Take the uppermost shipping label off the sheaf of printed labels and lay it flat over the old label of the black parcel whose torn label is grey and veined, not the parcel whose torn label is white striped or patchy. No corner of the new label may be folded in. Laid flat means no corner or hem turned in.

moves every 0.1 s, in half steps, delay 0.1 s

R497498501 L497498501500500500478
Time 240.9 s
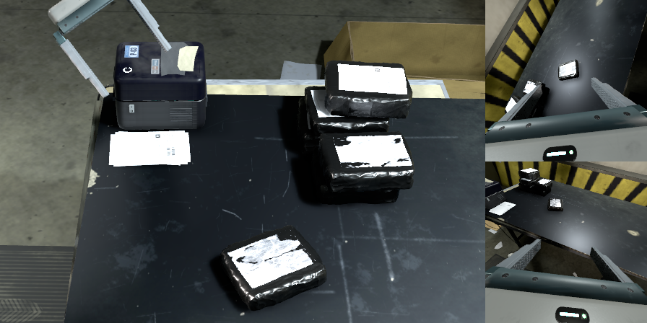C541 R390735431577557526532501405128e279757407 L467712550561568460423538448128e414713646

L498510511500498500500
L499530523498494499500
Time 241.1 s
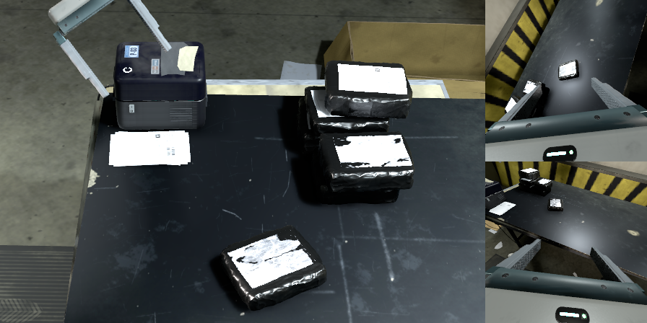C541 R390735431577557526532501405128e279757407 L467712550561568460423538448114e414713646

L504558545494484501500
L507586566492468502500
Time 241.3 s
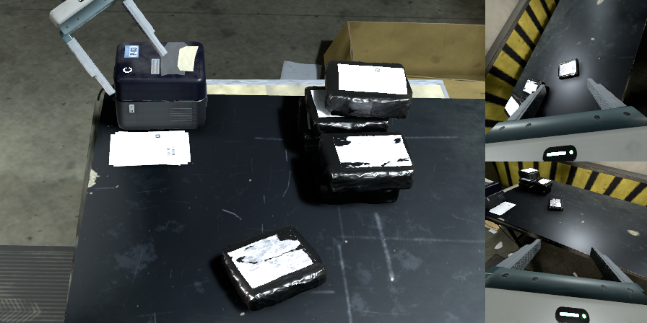C541 R390735431577558526532501405128e279757407 L468714552562568460424538447106e413716646

R496498500 L509600582488452504500
L508602584487438506500
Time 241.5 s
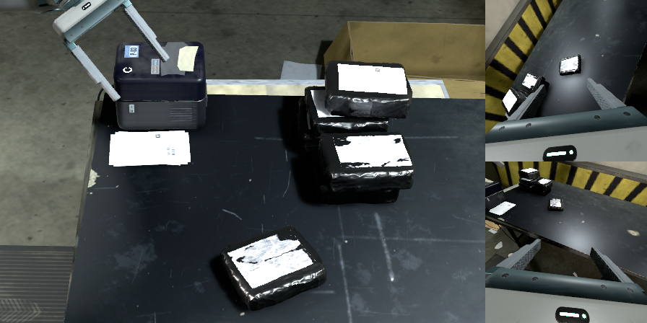C541 R390735431577558526532501405128e279757407 L469721557564568464429536439106e408725646

L506594580485432505500
L506584573485428505500
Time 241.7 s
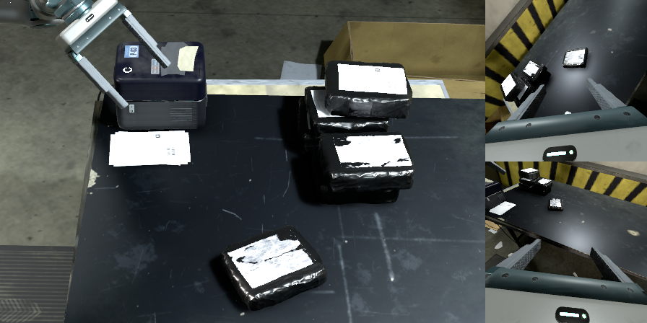C541 R390735431577558526532501405128e279757407 L470730564569567473440532427106e402734646

L504574564484428506500e481526497
L503564559482426505500e499488509
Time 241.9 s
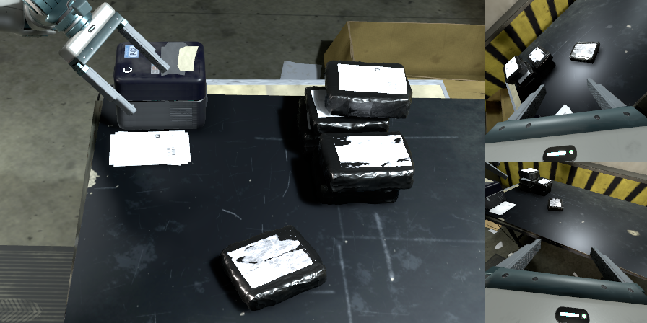C541 R390735431577558526532501405128e279757407 L470737570572567484455527415106e398740645

L502558556482426505500e515460517
L500554552483428504500e528442516
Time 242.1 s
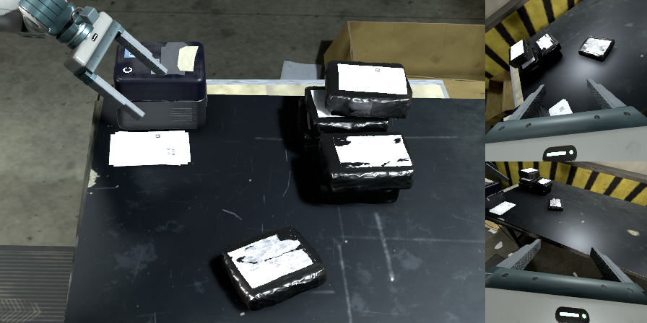C541 R390735431577558526532501405128e279757407 L471742574573568495473522406106e397741646

R497498501 L499550549484428506500e541432514
L497546546484428506500e551426506
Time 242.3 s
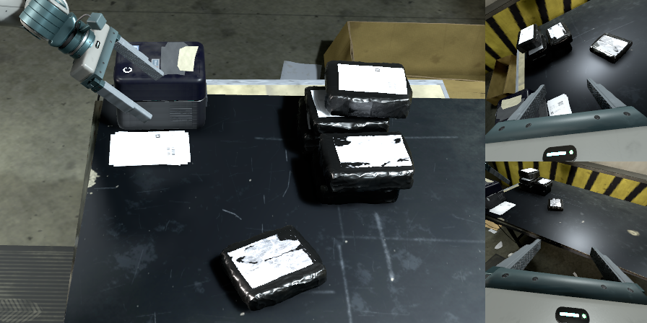C541 R390735431577558526532501405128e279757407 L471747579572569506492517402106e399737647

L495544544484428506500e556422498
L495542542482428505500e556426491
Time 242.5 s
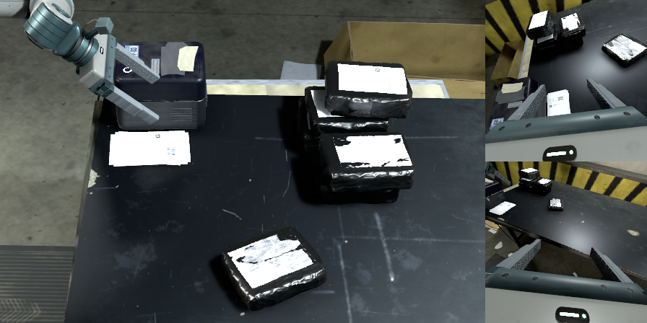C541 R390735431577558526532501405128e279757407 L471751582568571517511513401106e402732648

L493540541482428505500e556424486
L491538540482428505500e553428484
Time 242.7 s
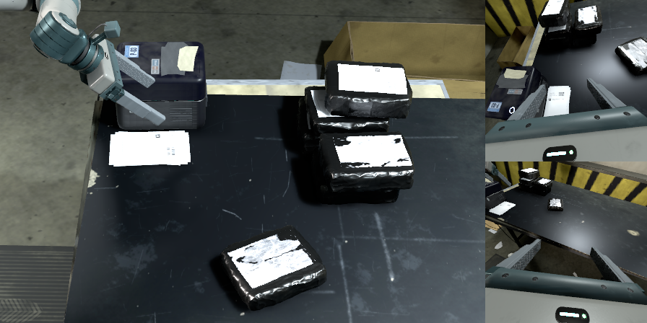C541 R390735431577558526532501405128e279757407 L471755585563573526530509405106e406726648

L491538537482428505500e549438479
L489536536482428505500e542450479
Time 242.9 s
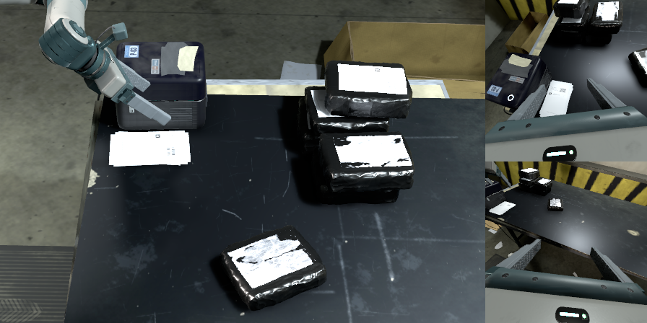C541 R390735431577558526532501405128e279757407 L471758588556576535548505413106e411720647

L490536534482428505500e535470475
L488534533482428505500e529478476
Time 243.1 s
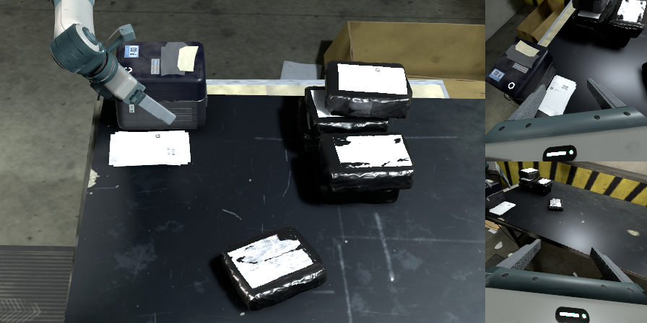C541 R390735431577558526532501405128e279757407 L470761591547578541565502424106e414716645

L489534529482428505500e526484478
L487532527481428507500e521486482
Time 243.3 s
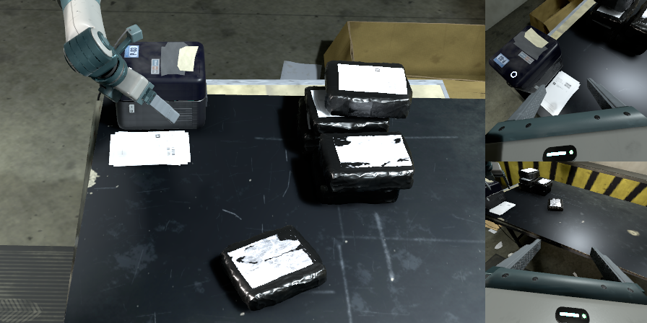C541 R390735431577558526532501405128e279757407 L470764594537581546579499438106e416714643

L487534525481428507500e517490485
L487538525482428505500e514486490
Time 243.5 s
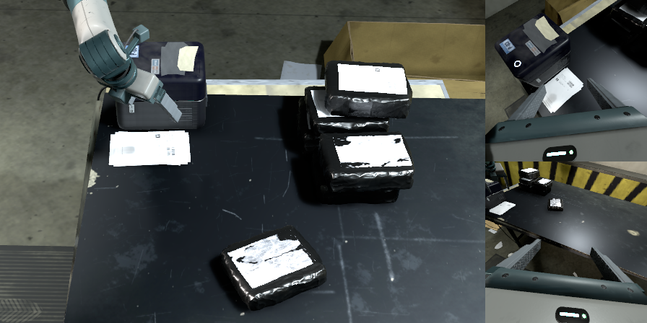C541 R390735431577558526532501405128e279757407 L469767596526584548589498455106e418712642

L487558532482430505500e508474498
L487582539483434504500e503468507
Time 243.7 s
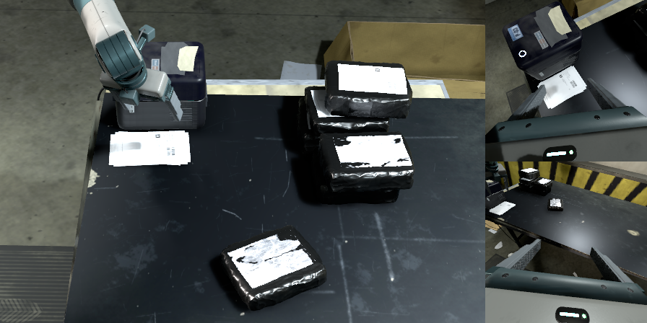C541 R390735431577558526532501405128e279757407 L468771598514586548597498474106e419711641

L485598545486444503500e499474509
L488602545489460502500e495494508
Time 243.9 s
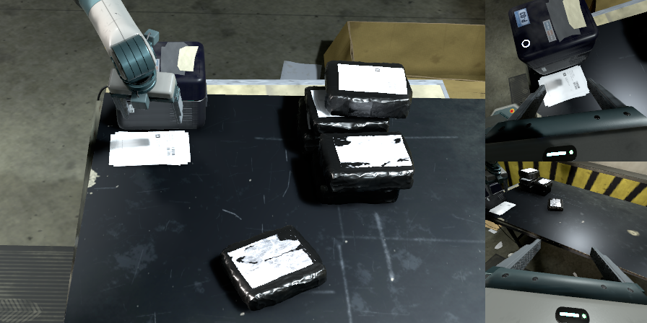C541 R390735431577558526532501405128e279757407 L468778601505589546600499492106e420708642

L490590538492474502500
L492570531494484501500
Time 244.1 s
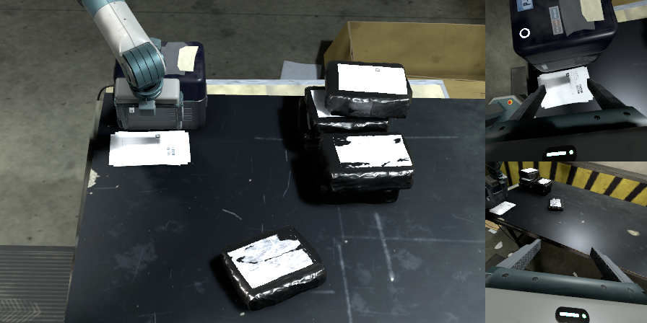C541 R390735431577558526532501405128e279757407 L467786605498590544600500504106e419707642

L493546519497490501500
L495524511
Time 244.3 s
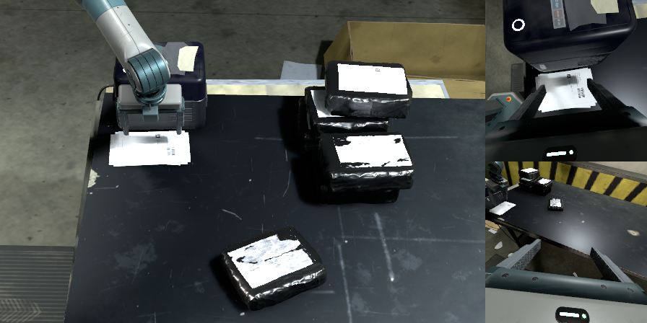C541 R390735431577558526532501405128e279757407 L466792607496590542600501508106e419708643

hold
hold
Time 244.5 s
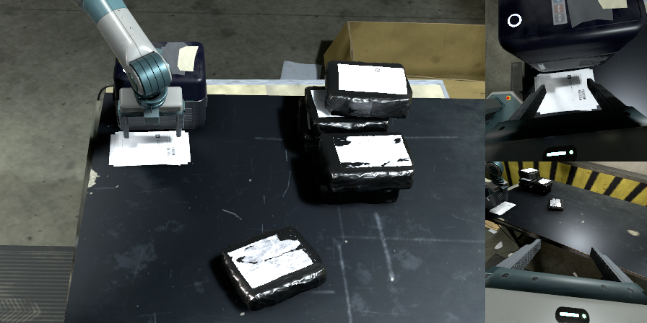C541 R390735431577558526532501405128e279757407 L466794608495591542600501510106e418709643

hold
hold
hold
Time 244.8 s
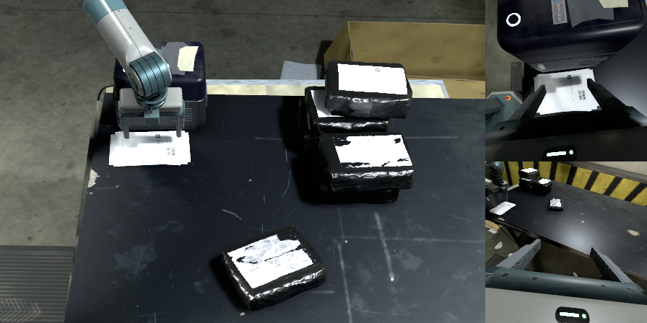C541 R390735431577558526532501405128e279757407 L466794608495591542600501509106e418709643

hold
L496496500
L493494500
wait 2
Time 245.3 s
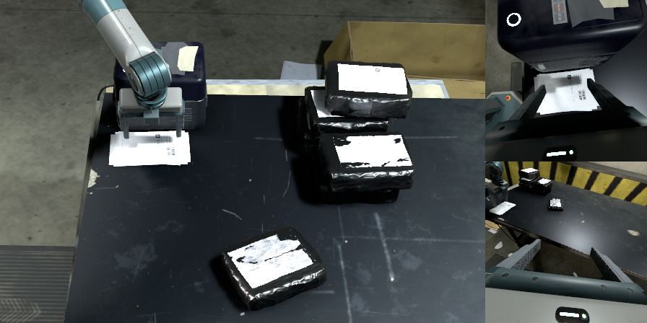C541 R390735431577558526532501405128e279757407 L466794608495591542600501509106e418709643

hold
hold
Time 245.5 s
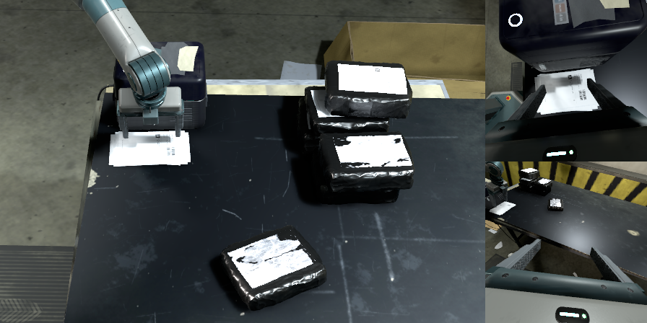C541 R390735431577558526532501405128e279757407 L466794608495591542600501509106e418708644

L497500501
L496504500
L496508500
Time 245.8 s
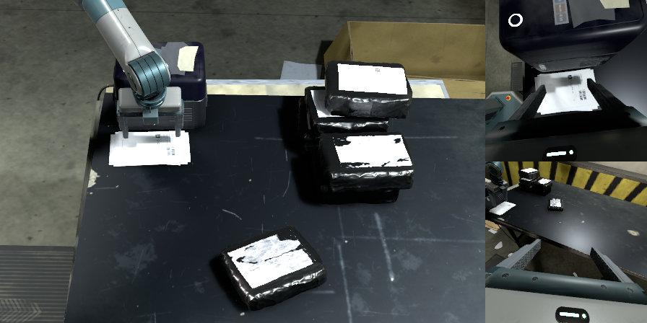C541 R390735431577558526532501405128e279757407 L466794608495591542600501509106e418708644

L494510498
L494510498
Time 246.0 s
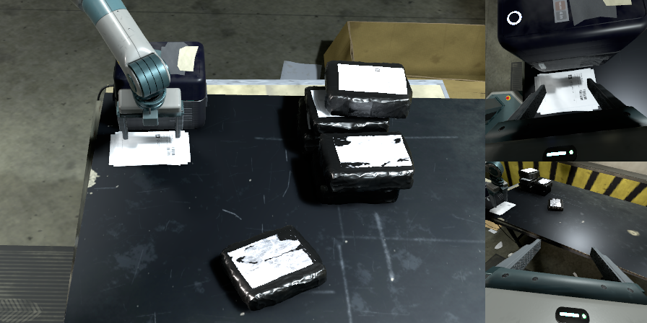C541 R390735431577558526532501405128e279757407 L466795608495591542600501509106e418709643

L494510498
L493510500
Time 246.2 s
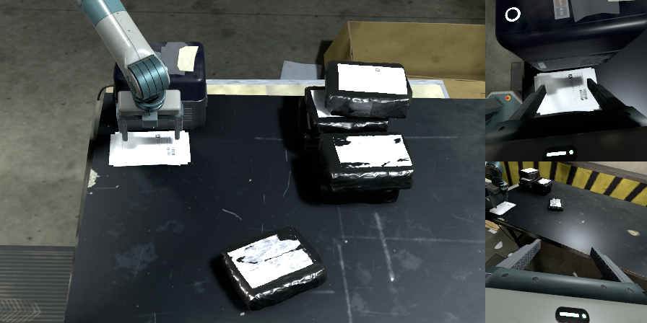C541 R390735431577558526532501405128e279757407 L465796608495591542600501509106e418710643

L493510500
L493510500
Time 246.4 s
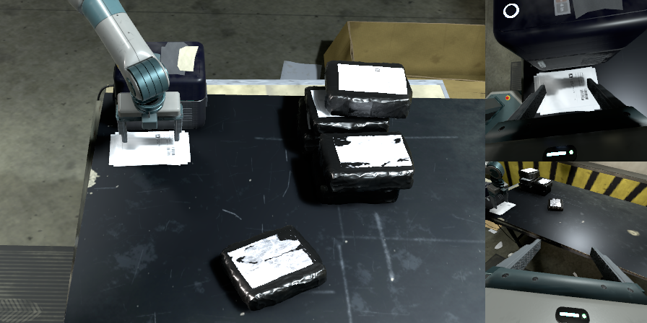C541 R390735431577558526532501405128e279757407 L465797607495591542600501509106e418711643

L494510498499500497500
L494510498
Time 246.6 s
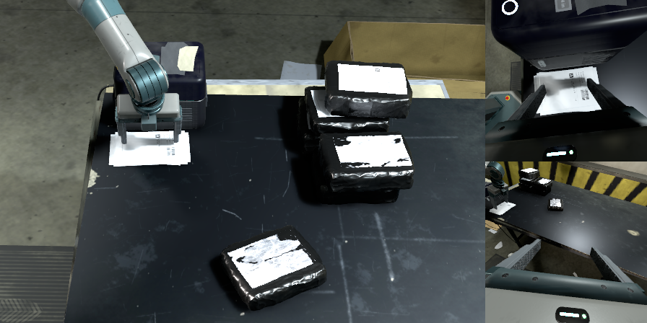C541 R390735431577558526532501405128e279757407 L465798607495591542600501509106e418711643

L494510498
L496508500
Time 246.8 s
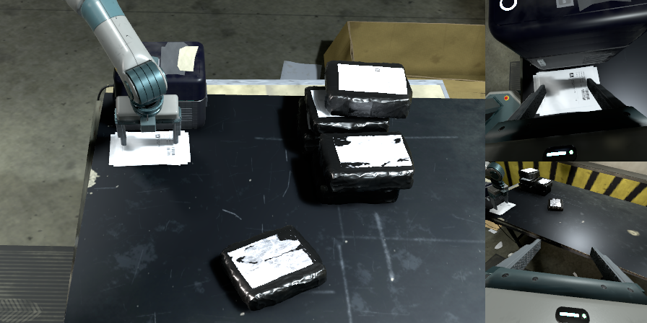C541 R390735431577558526532501405128e279757407 L464799607496591542600500509106e417712643

L497506501
L497506501
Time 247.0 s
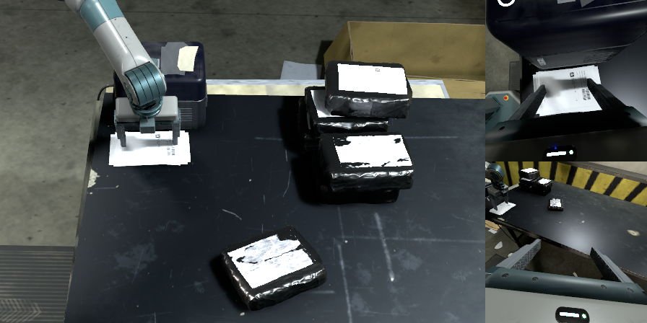C541 R390735431577558526532501405128e279757407 L464800607496591542600500509106e417712643

L498506499
L498508499
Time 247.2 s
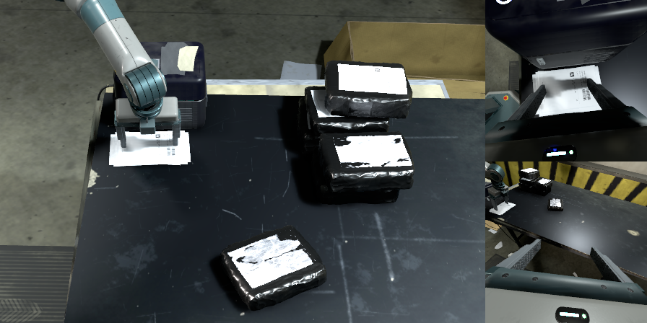C541 R390735431577558526532501405128e279757407 L464800607496591542600500509106e417713643

L497496501
L497496501
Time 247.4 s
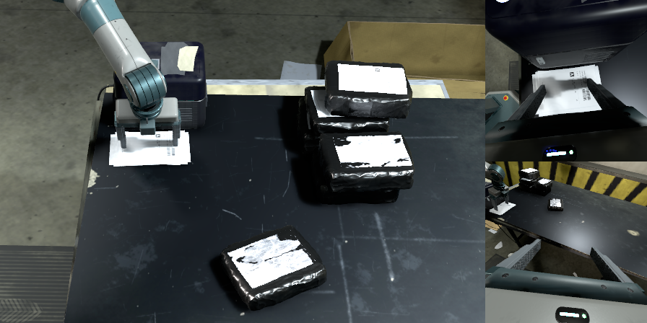C541 R390735431577557526532501405128e279757407 L464801607496591542600500509106e417713643

hold
hold
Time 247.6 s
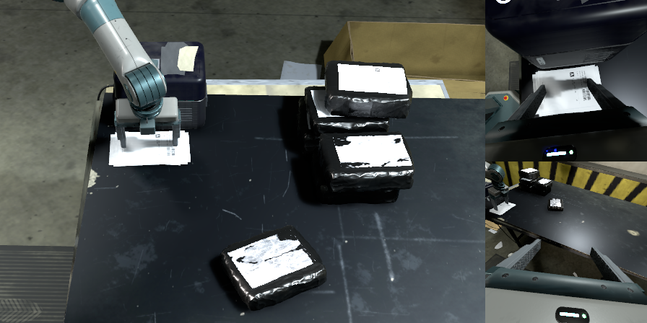C541 R390735431577558526532501405128e279757407 L464800607496591542600500509106e417713643

hold
hold
hold
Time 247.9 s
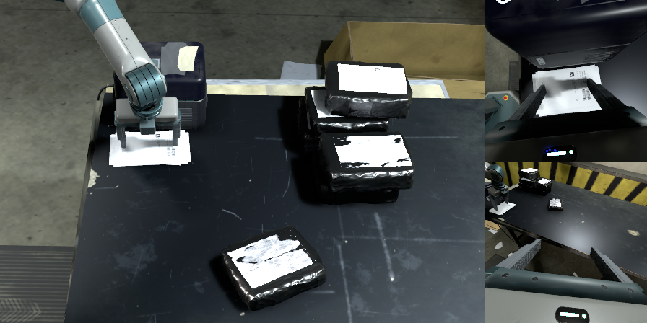C541 R390735431577558526532501405128e279757407 L464800607496591542600500509106e417713643

L497500501
hold
L497502501
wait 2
L497502501500500500490
L497502501500500500490
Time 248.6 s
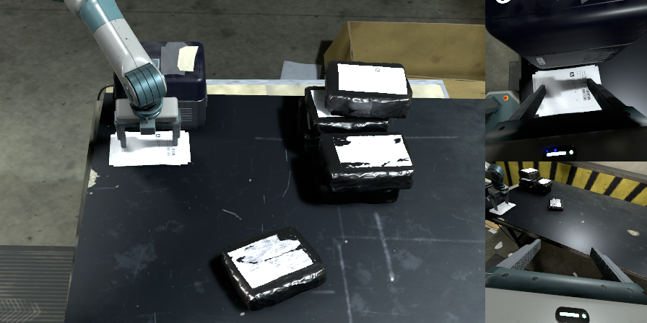C541 R390735431577558526532501405128e279757407 L464800607496591542600500509106e417713643

L497502501500500500490
L497502501500500500490
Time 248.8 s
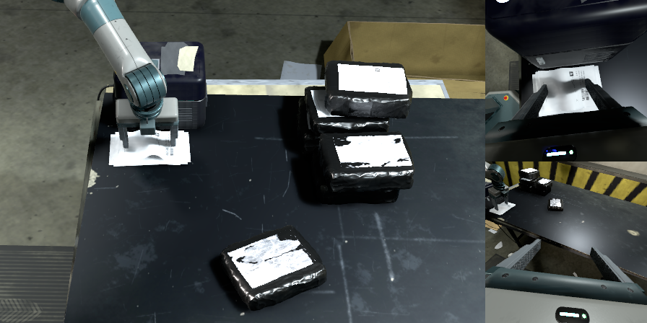C541 R390735431577558526532501405128e279757407 L464801607496591542600500509096e417713643

hold
L497502501500500500497
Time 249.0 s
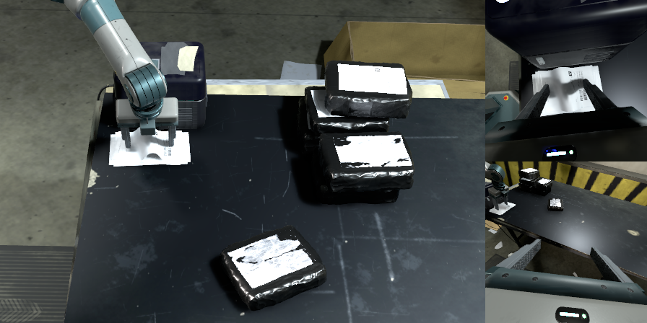C541 R390735431577558526532501405128e279757407 L464801607496591542600500509087e417713643

hold
hold
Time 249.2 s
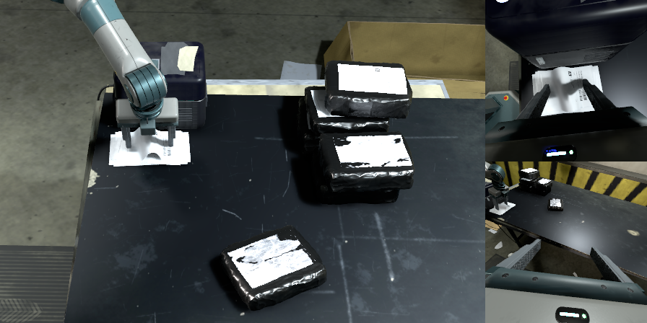C541 R390735431577558526532501405128e279757407 L464801607496591542600500509084e417714643

hold
L496500502
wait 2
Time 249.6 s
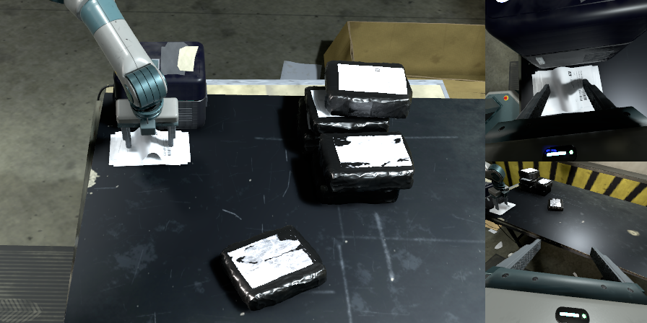C541 R390735431577558526532501405128e279757407 L464801607496591542600500509084e417714643

L497496501500500500491
L497494501500500500490
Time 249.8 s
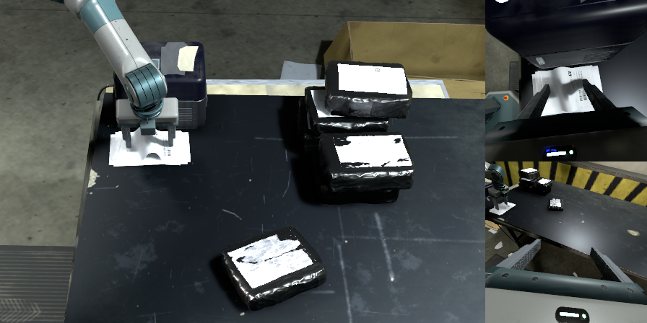C541 R390735431577558526532501405128e279757407 L464801607496591542600500509084e417713643

L497492501500500500490
L497492501500498500490
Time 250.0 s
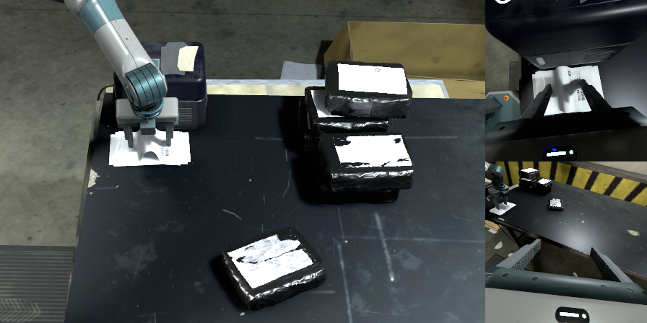C541 R390735431577558526532501405128e279757407 L464800607496591542600500509074e417713643

L497490498500498500490
L497488498500500500490
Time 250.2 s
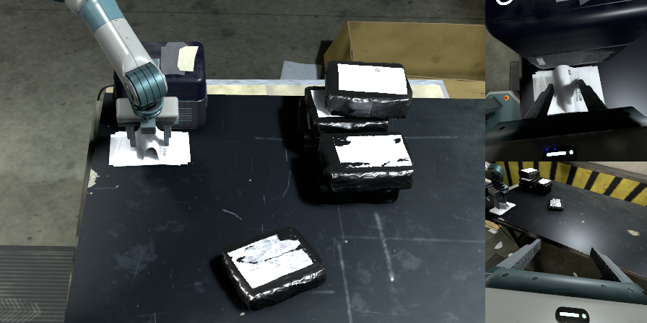C541 R390735431577558526532501405128e279757407 L464800607496591542600500510064e417713643

L498486496500500500490
L498482496500500500490
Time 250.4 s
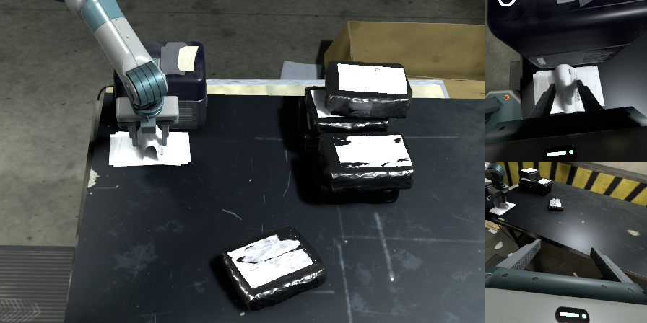C541 R390735431577558526532501405128e279757407 L464799607496591542600500510054e417713643

L497480493500500500490
L497476493500500500493
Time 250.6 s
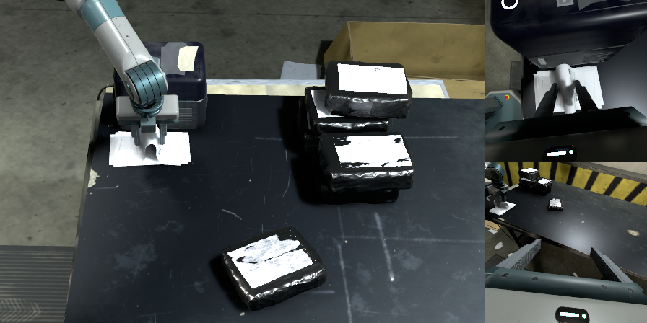C541 R390735431577558526532501405128e279757407 L464798606496591542600500510044e417712643

L498470492
L499464490
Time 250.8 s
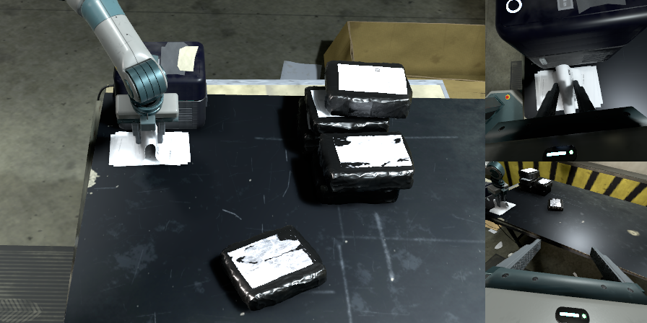C541 R390735431577558526532501405128e279757407 L464796606495591542600500510037e418712643

L499454487
L498448485
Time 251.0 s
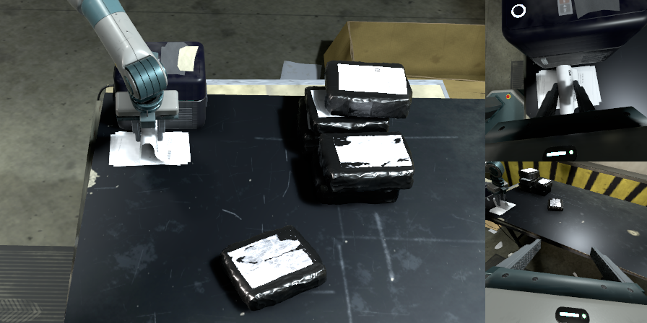C541 R390735431577558526532501405128e279757407 L465794605496591542600500510037e418711643

L499444483
L498448485
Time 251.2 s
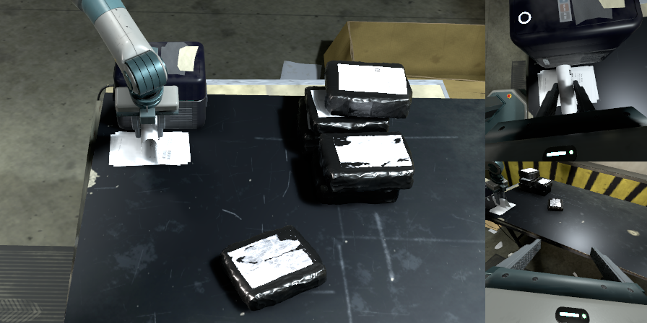C541 R390735431577558526532501405128e279757407 L465790604496591542600500510037e419709643

L499462490
L496478495
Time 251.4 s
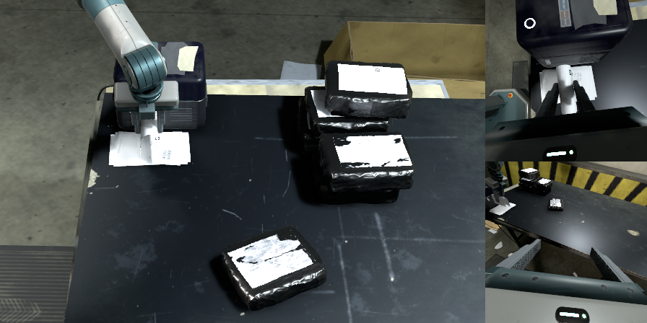C541 R390735431577558526532501405128e279757407 L465785602496591542600500510037e419708642

L497490498
hold
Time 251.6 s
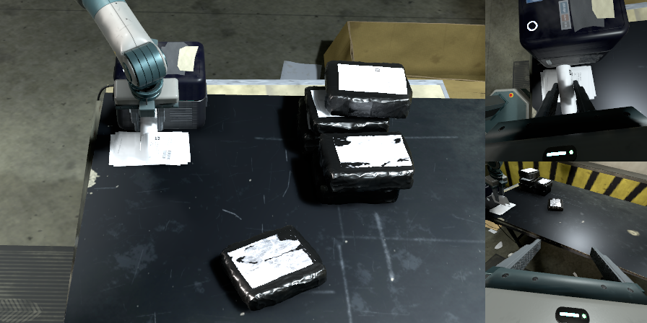C541 R390735431577558526532501405128e279757407 L465784602496591542600500510037e419707642

hold
hold
L505486489500504500500
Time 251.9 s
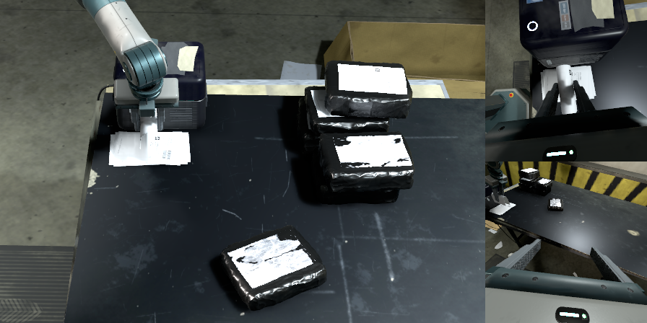C541 R390735431577558526532501405128e279757407 L465784602495591542600500510037e420708642

L514472474500510500500
L532452449500522500500
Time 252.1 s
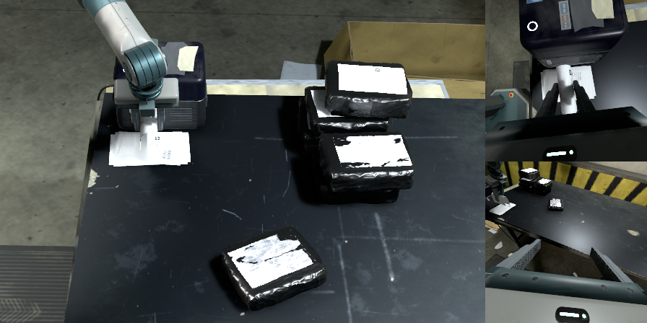C541 R390735431577558526532501405128e279757407 L465784601496591542600500509037e420708642

L548436429500532500500
L559430414501544498500e540542430
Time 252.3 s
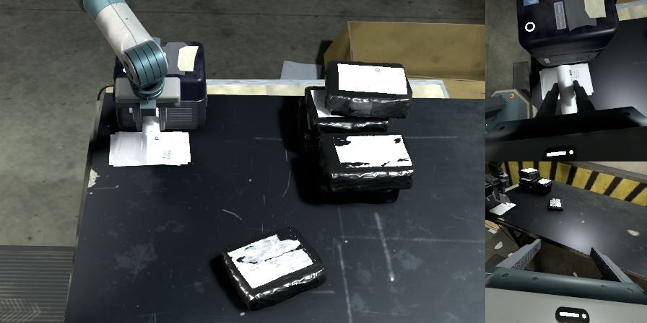C541 R390735431577558526532501405128e279757407 L467781598497591542600501505037e421711640

L565436409501554498500e545518429
L564454415501560498500e541494443
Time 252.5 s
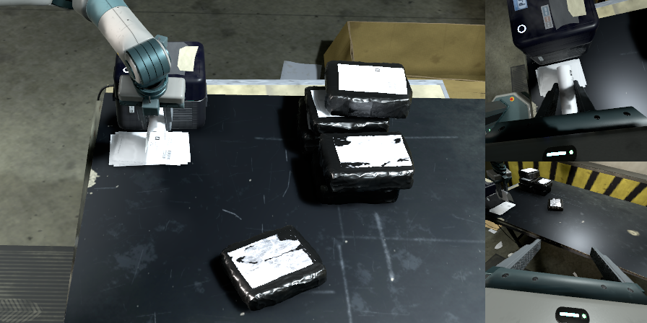C541 R390735431577558526532501405128e279757407 L472775592502591542600501494037e423715634

L560472424501564498500e534480458
L557486432499566497500e526478471
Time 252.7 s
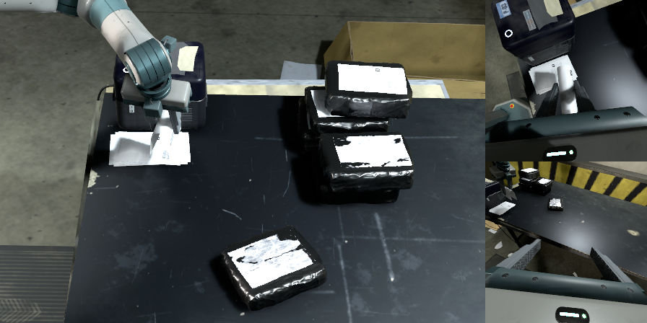C541 R390735431577558526532501405128e279757407 L477771585509591541598501478037e427715629

L555492436499568497500
L554496437499568497500
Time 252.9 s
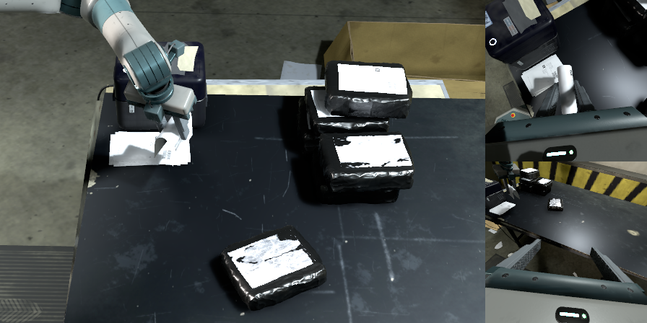C541 R390735431577558526532501405128e279757407 L482770579516590540592501461037e429713627

L553496436501570498500
L554498435501568498500
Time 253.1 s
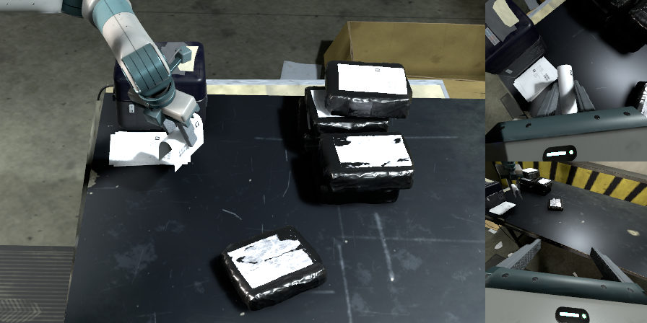C541 R390735431577558526532501405128e279757407 L487770574523590536583500445037e431713625

L554496435499568497500
L552496434499568497500
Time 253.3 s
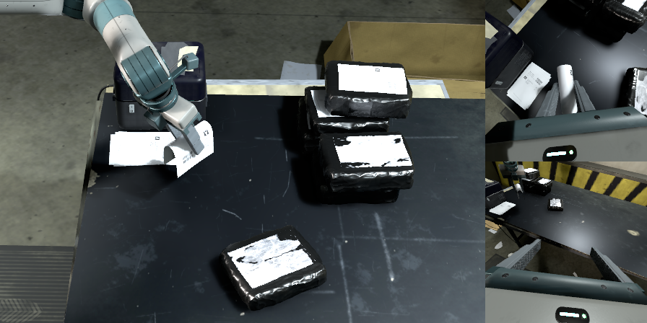C541 R390735431577558526532501405128e279757407 L491770569530590531571501430037e431713623

L551496435499568497500
L550496432499568497500
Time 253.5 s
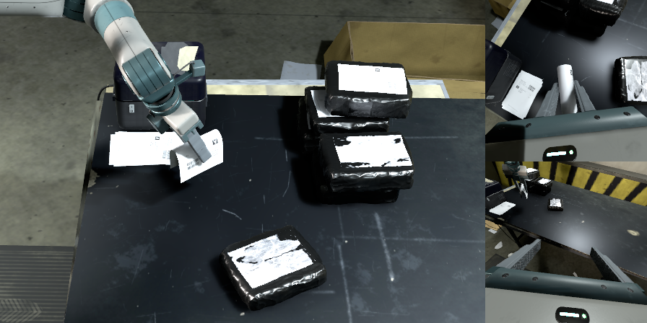C541 R390735431577558526532501405128e279757407 L496770563535590525557500418037e432713622

L550498432499568497500
L549496431499568497500
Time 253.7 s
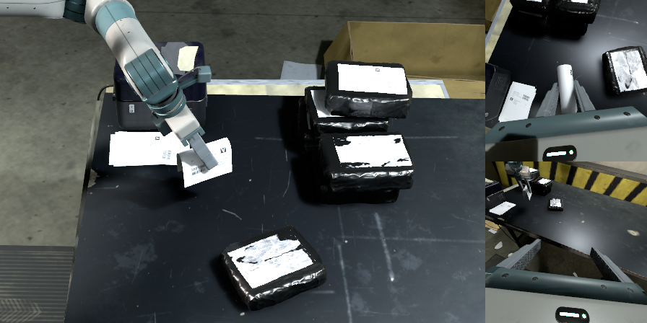C541 R390735431577558526532501405128e279757407 L500770558540590518541500409037e433714621

L549496431499568497500
L547496433499568497500
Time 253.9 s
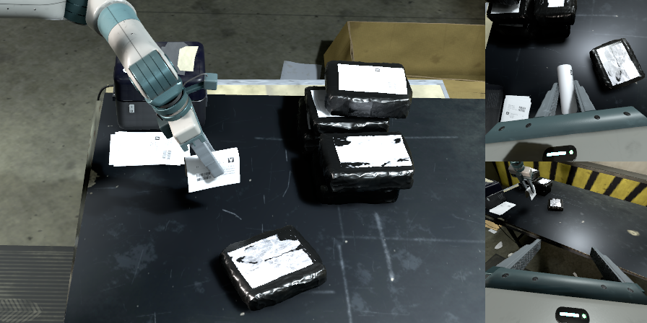C541 R390735431577558526532501405128e279757407 L504770553543590510523500403037e433714620

L547496433499568497500
L546496432499568497500
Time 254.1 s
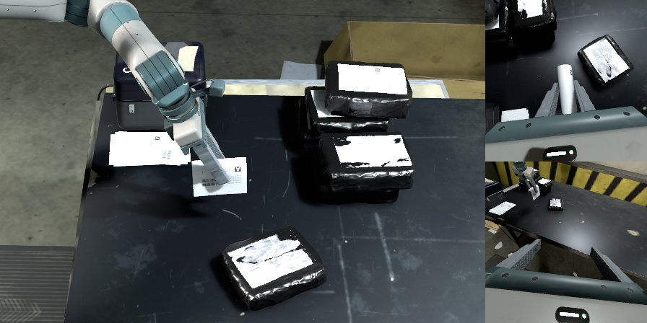C541 R390735431577558526532501405128e279757407 L508770547544590502504500400037e434714618

L544496431498568499500
L543496433498568499500
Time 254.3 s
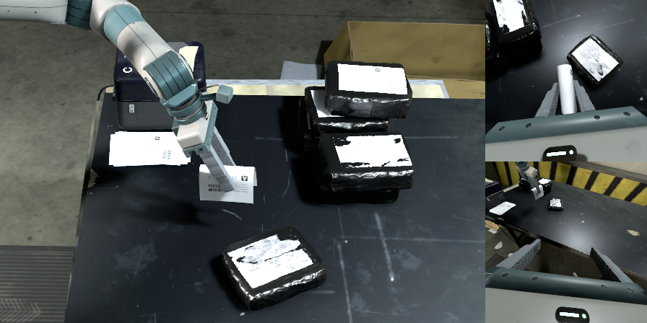C541 R390735431577558526532501405128e279757407 L512770542544590494485500401037e435715616

L543494433497568498500
L543496433498570496500
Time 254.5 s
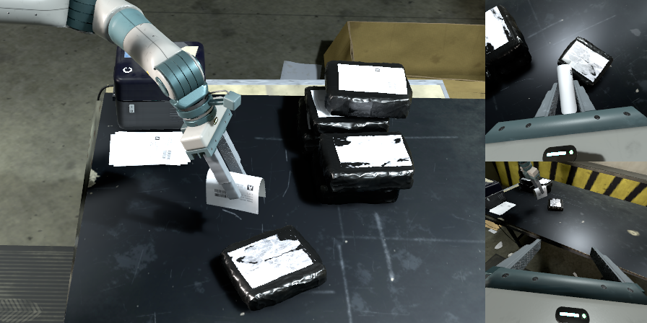C541 R390735431577558526532501405128e279757407 L516770536541590486467500406037e436715614

L543496433498568496500
L542502430498568496500
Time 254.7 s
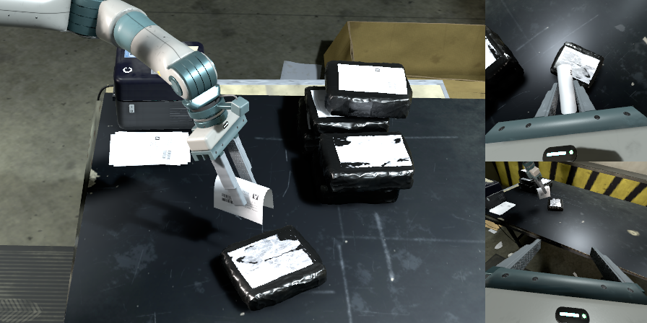C541 R390735431577558526532501405128e279757407 L519770531538590477450500413037e437716610

L545510429499566497500
L545526429499560497500
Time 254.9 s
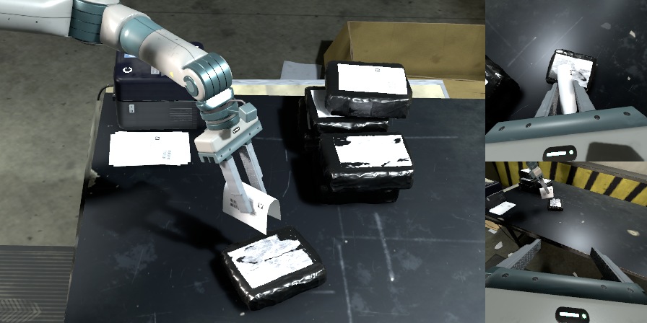C541 R390735431577558526532501405128e279757407 L523770526534589470434499424037e439717604

L542538434499550497500
L533544445499536497500
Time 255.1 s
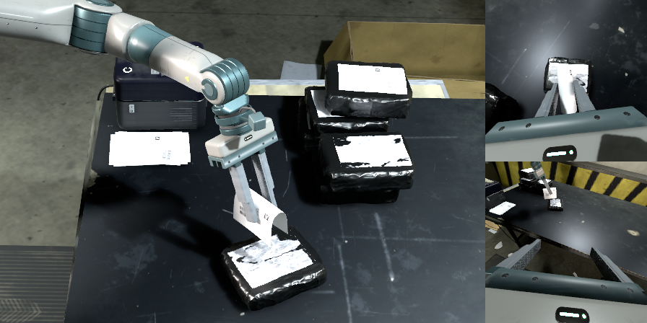C541 R390735431577558526532501405128e279757407 L527772520528589464422499437037e441717596

L523538460499524497500
L512524477
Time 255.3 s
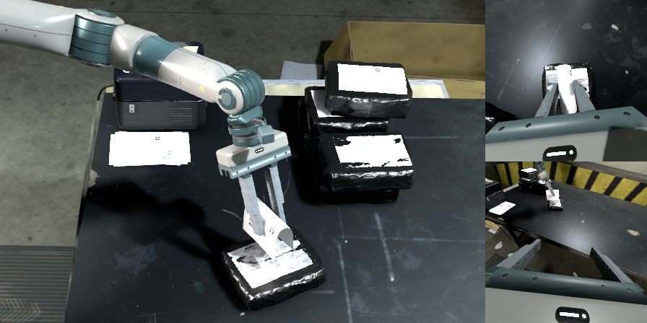C541 R390735431577558526532501405128e279757407 L530776515523589461415499447037e442718587

hold
hold
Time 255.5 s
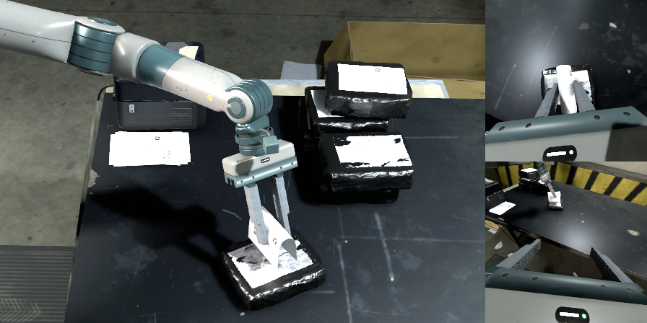C541 R390735431577558526532501405128e279757407 L532779512522589460413499451037e443718582

L497498501
hold
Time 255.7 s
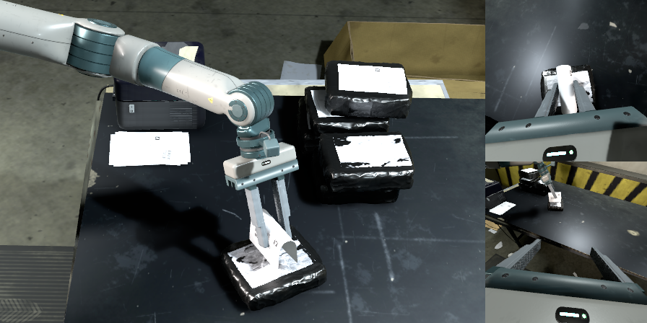C541 R390735431577558526532501405128e279757407 L532779512522589460412500452037e443719581

hold
L500504500
L503510499
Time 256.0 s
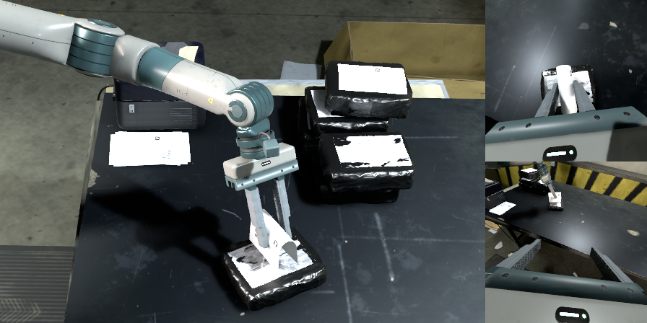C541 R390735431577558526532501405128e279757407 L532779512522589460412500452037e443719581

L504516500
L500516500
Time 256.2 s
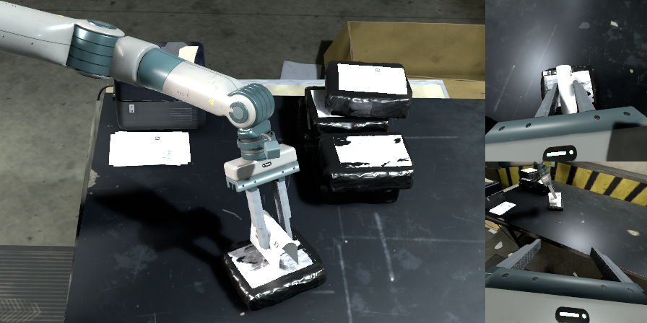C541 R390735431577558526532501405128e279757407 L533780512522589460412500452037e443719581

L498512499
L497508501
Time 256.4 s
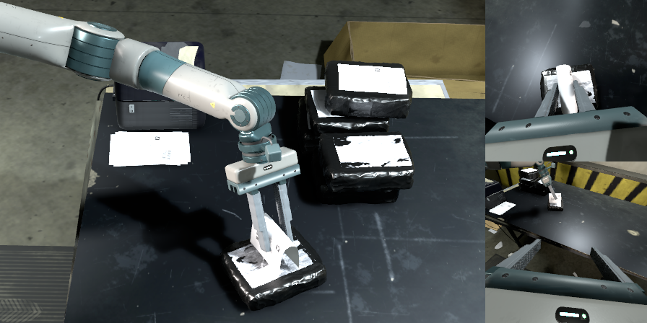C541 R390735431577558526532501405128e279757407 L533782512522589460412500452037e443719579

hold
hold
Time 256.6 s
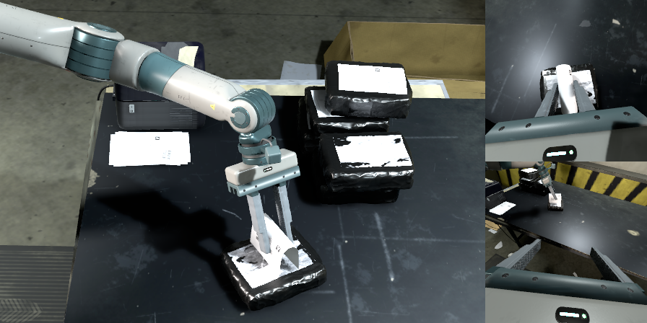C541 R390735431577558526532501405128e279757407 L533783512522589460412500452037e443720579

hold
hold
L496496500500500500540
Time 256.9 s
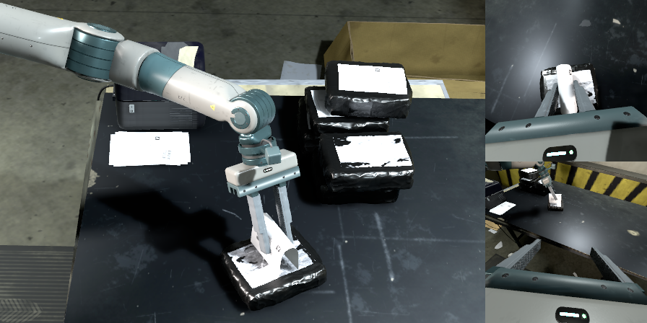C541 R390735431577558526532501405128e279757407 L533783512522589460412500452037e443720579

L496496500500500500540
L496496500500500500540
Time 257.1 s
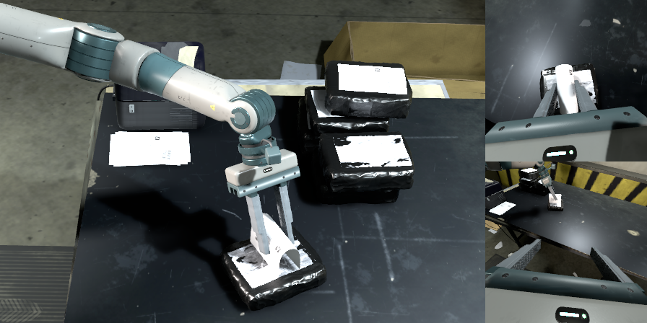C541 R390735431577558526532501405128e279757407 L533783512522589460412500452057e443720579

L497496501500500500526
hold
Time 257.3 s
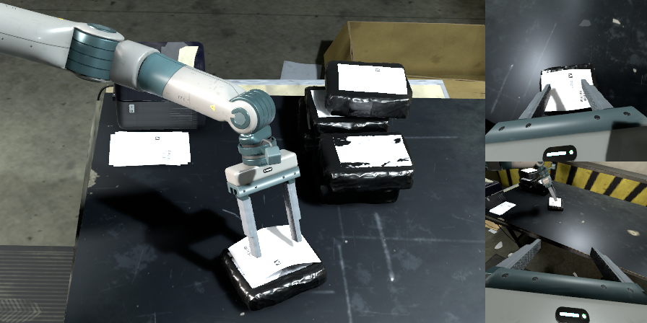C541 R390735431577558526532501405128e279757407 L533783512522589460412500452088e443720579

hold
L495486504
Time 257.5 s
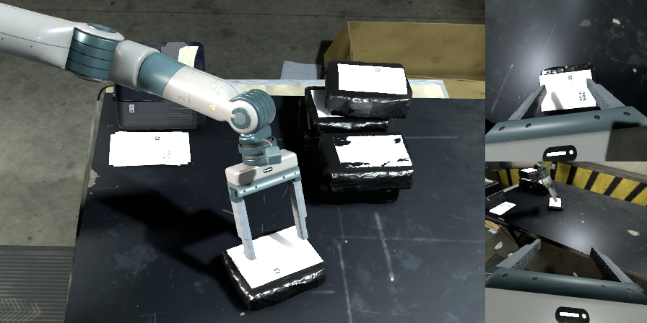C541 R390735431577558526532501405128e279757407 L533783512522589460412500452104e443720579

L493468507
L486438517
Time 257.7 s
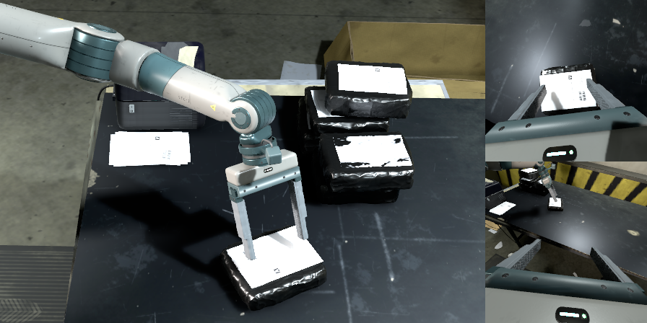C541 R390735431577558526532501405128e279757407 L533783512522589460412500452104e443720579

L478406531
L472386544
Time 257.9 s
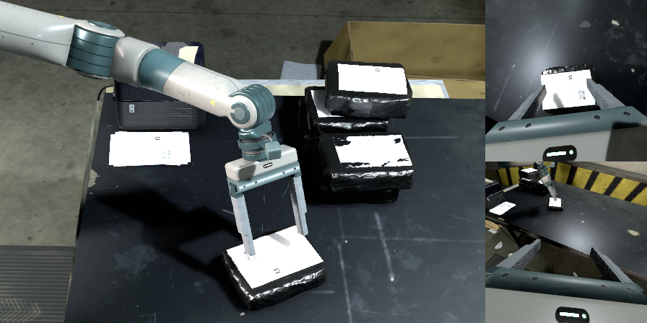C541 R390735431577558526532501405128e279757407 L533780513522589460412500452104e443719581

L468384551
L470394547
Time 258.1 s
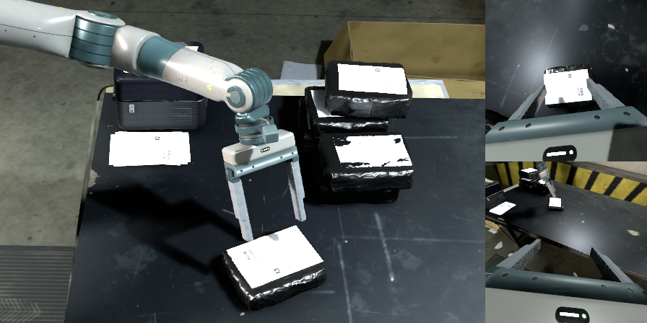C541 R390735431577558526532501405128e279757407 L531771516522589460413500452104e443716588

L471412541
L478434531
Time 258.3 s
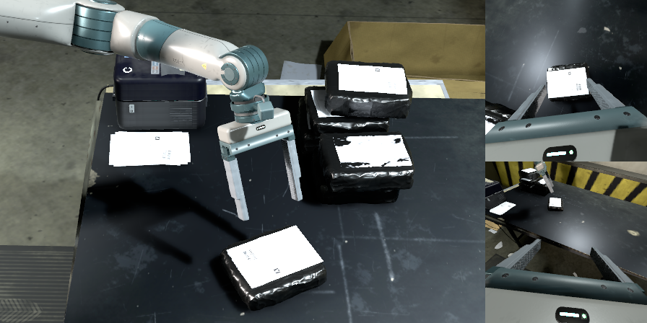C541 R390735431577557526532501405128e279757407 L529762520523589460413500452104e443713594

hold
hold
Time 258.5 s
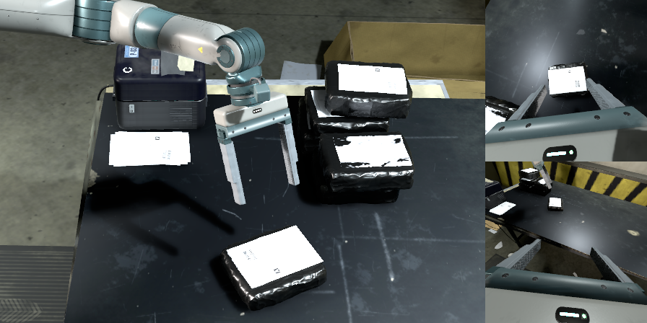C541 R390735431577558526532501405128e279757407 L527756523522589460412500452104e442710598

L494492501500500500500
hold
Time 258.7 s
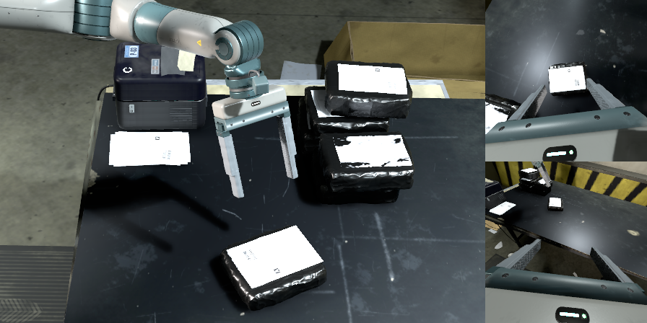C541 R390735431577558526532501405128e279757407 L527755524522589460412500452104e442710599

hold
hold
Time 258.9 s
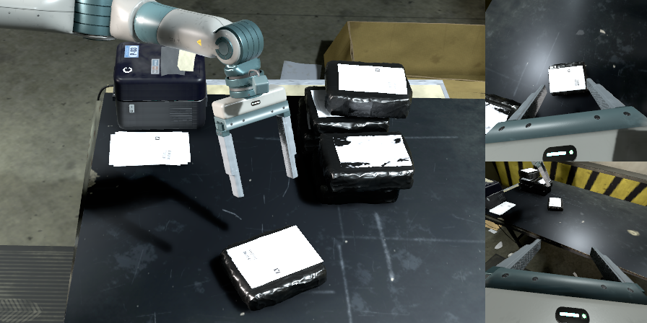C541 R390735431577558526532501405128e279757407 L527754524522589460412500452104e442709599

hold
hold
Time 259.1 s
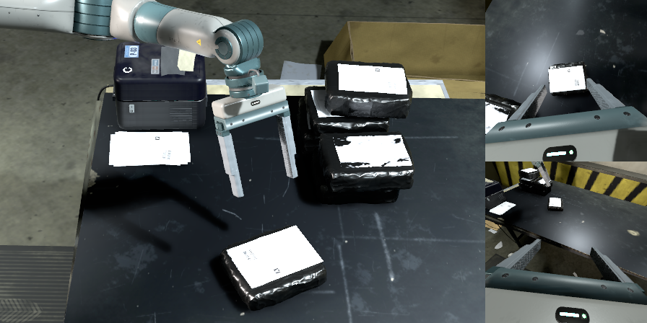C541 R390735431577558526532501405128e279757407 L527754524522589460413500452104e442709599

L497498501
hold
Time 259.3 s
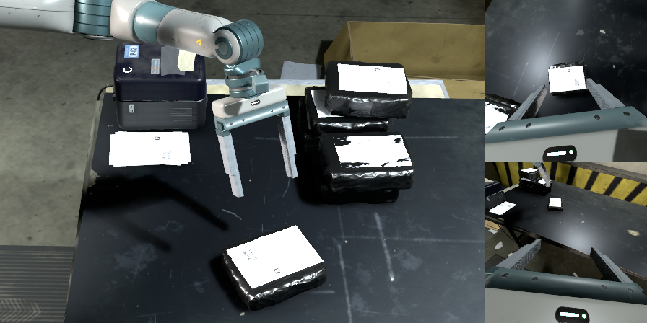C541 R390735431577558526532501405128e279757407 L527754524522589460413500452104e442709599

hold
hold
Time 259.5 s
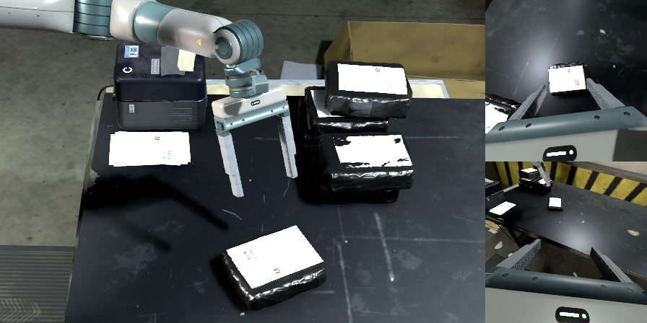C541 R390735431577558526532501405128e279757407 L527754524522589460413500452104e442709599

done
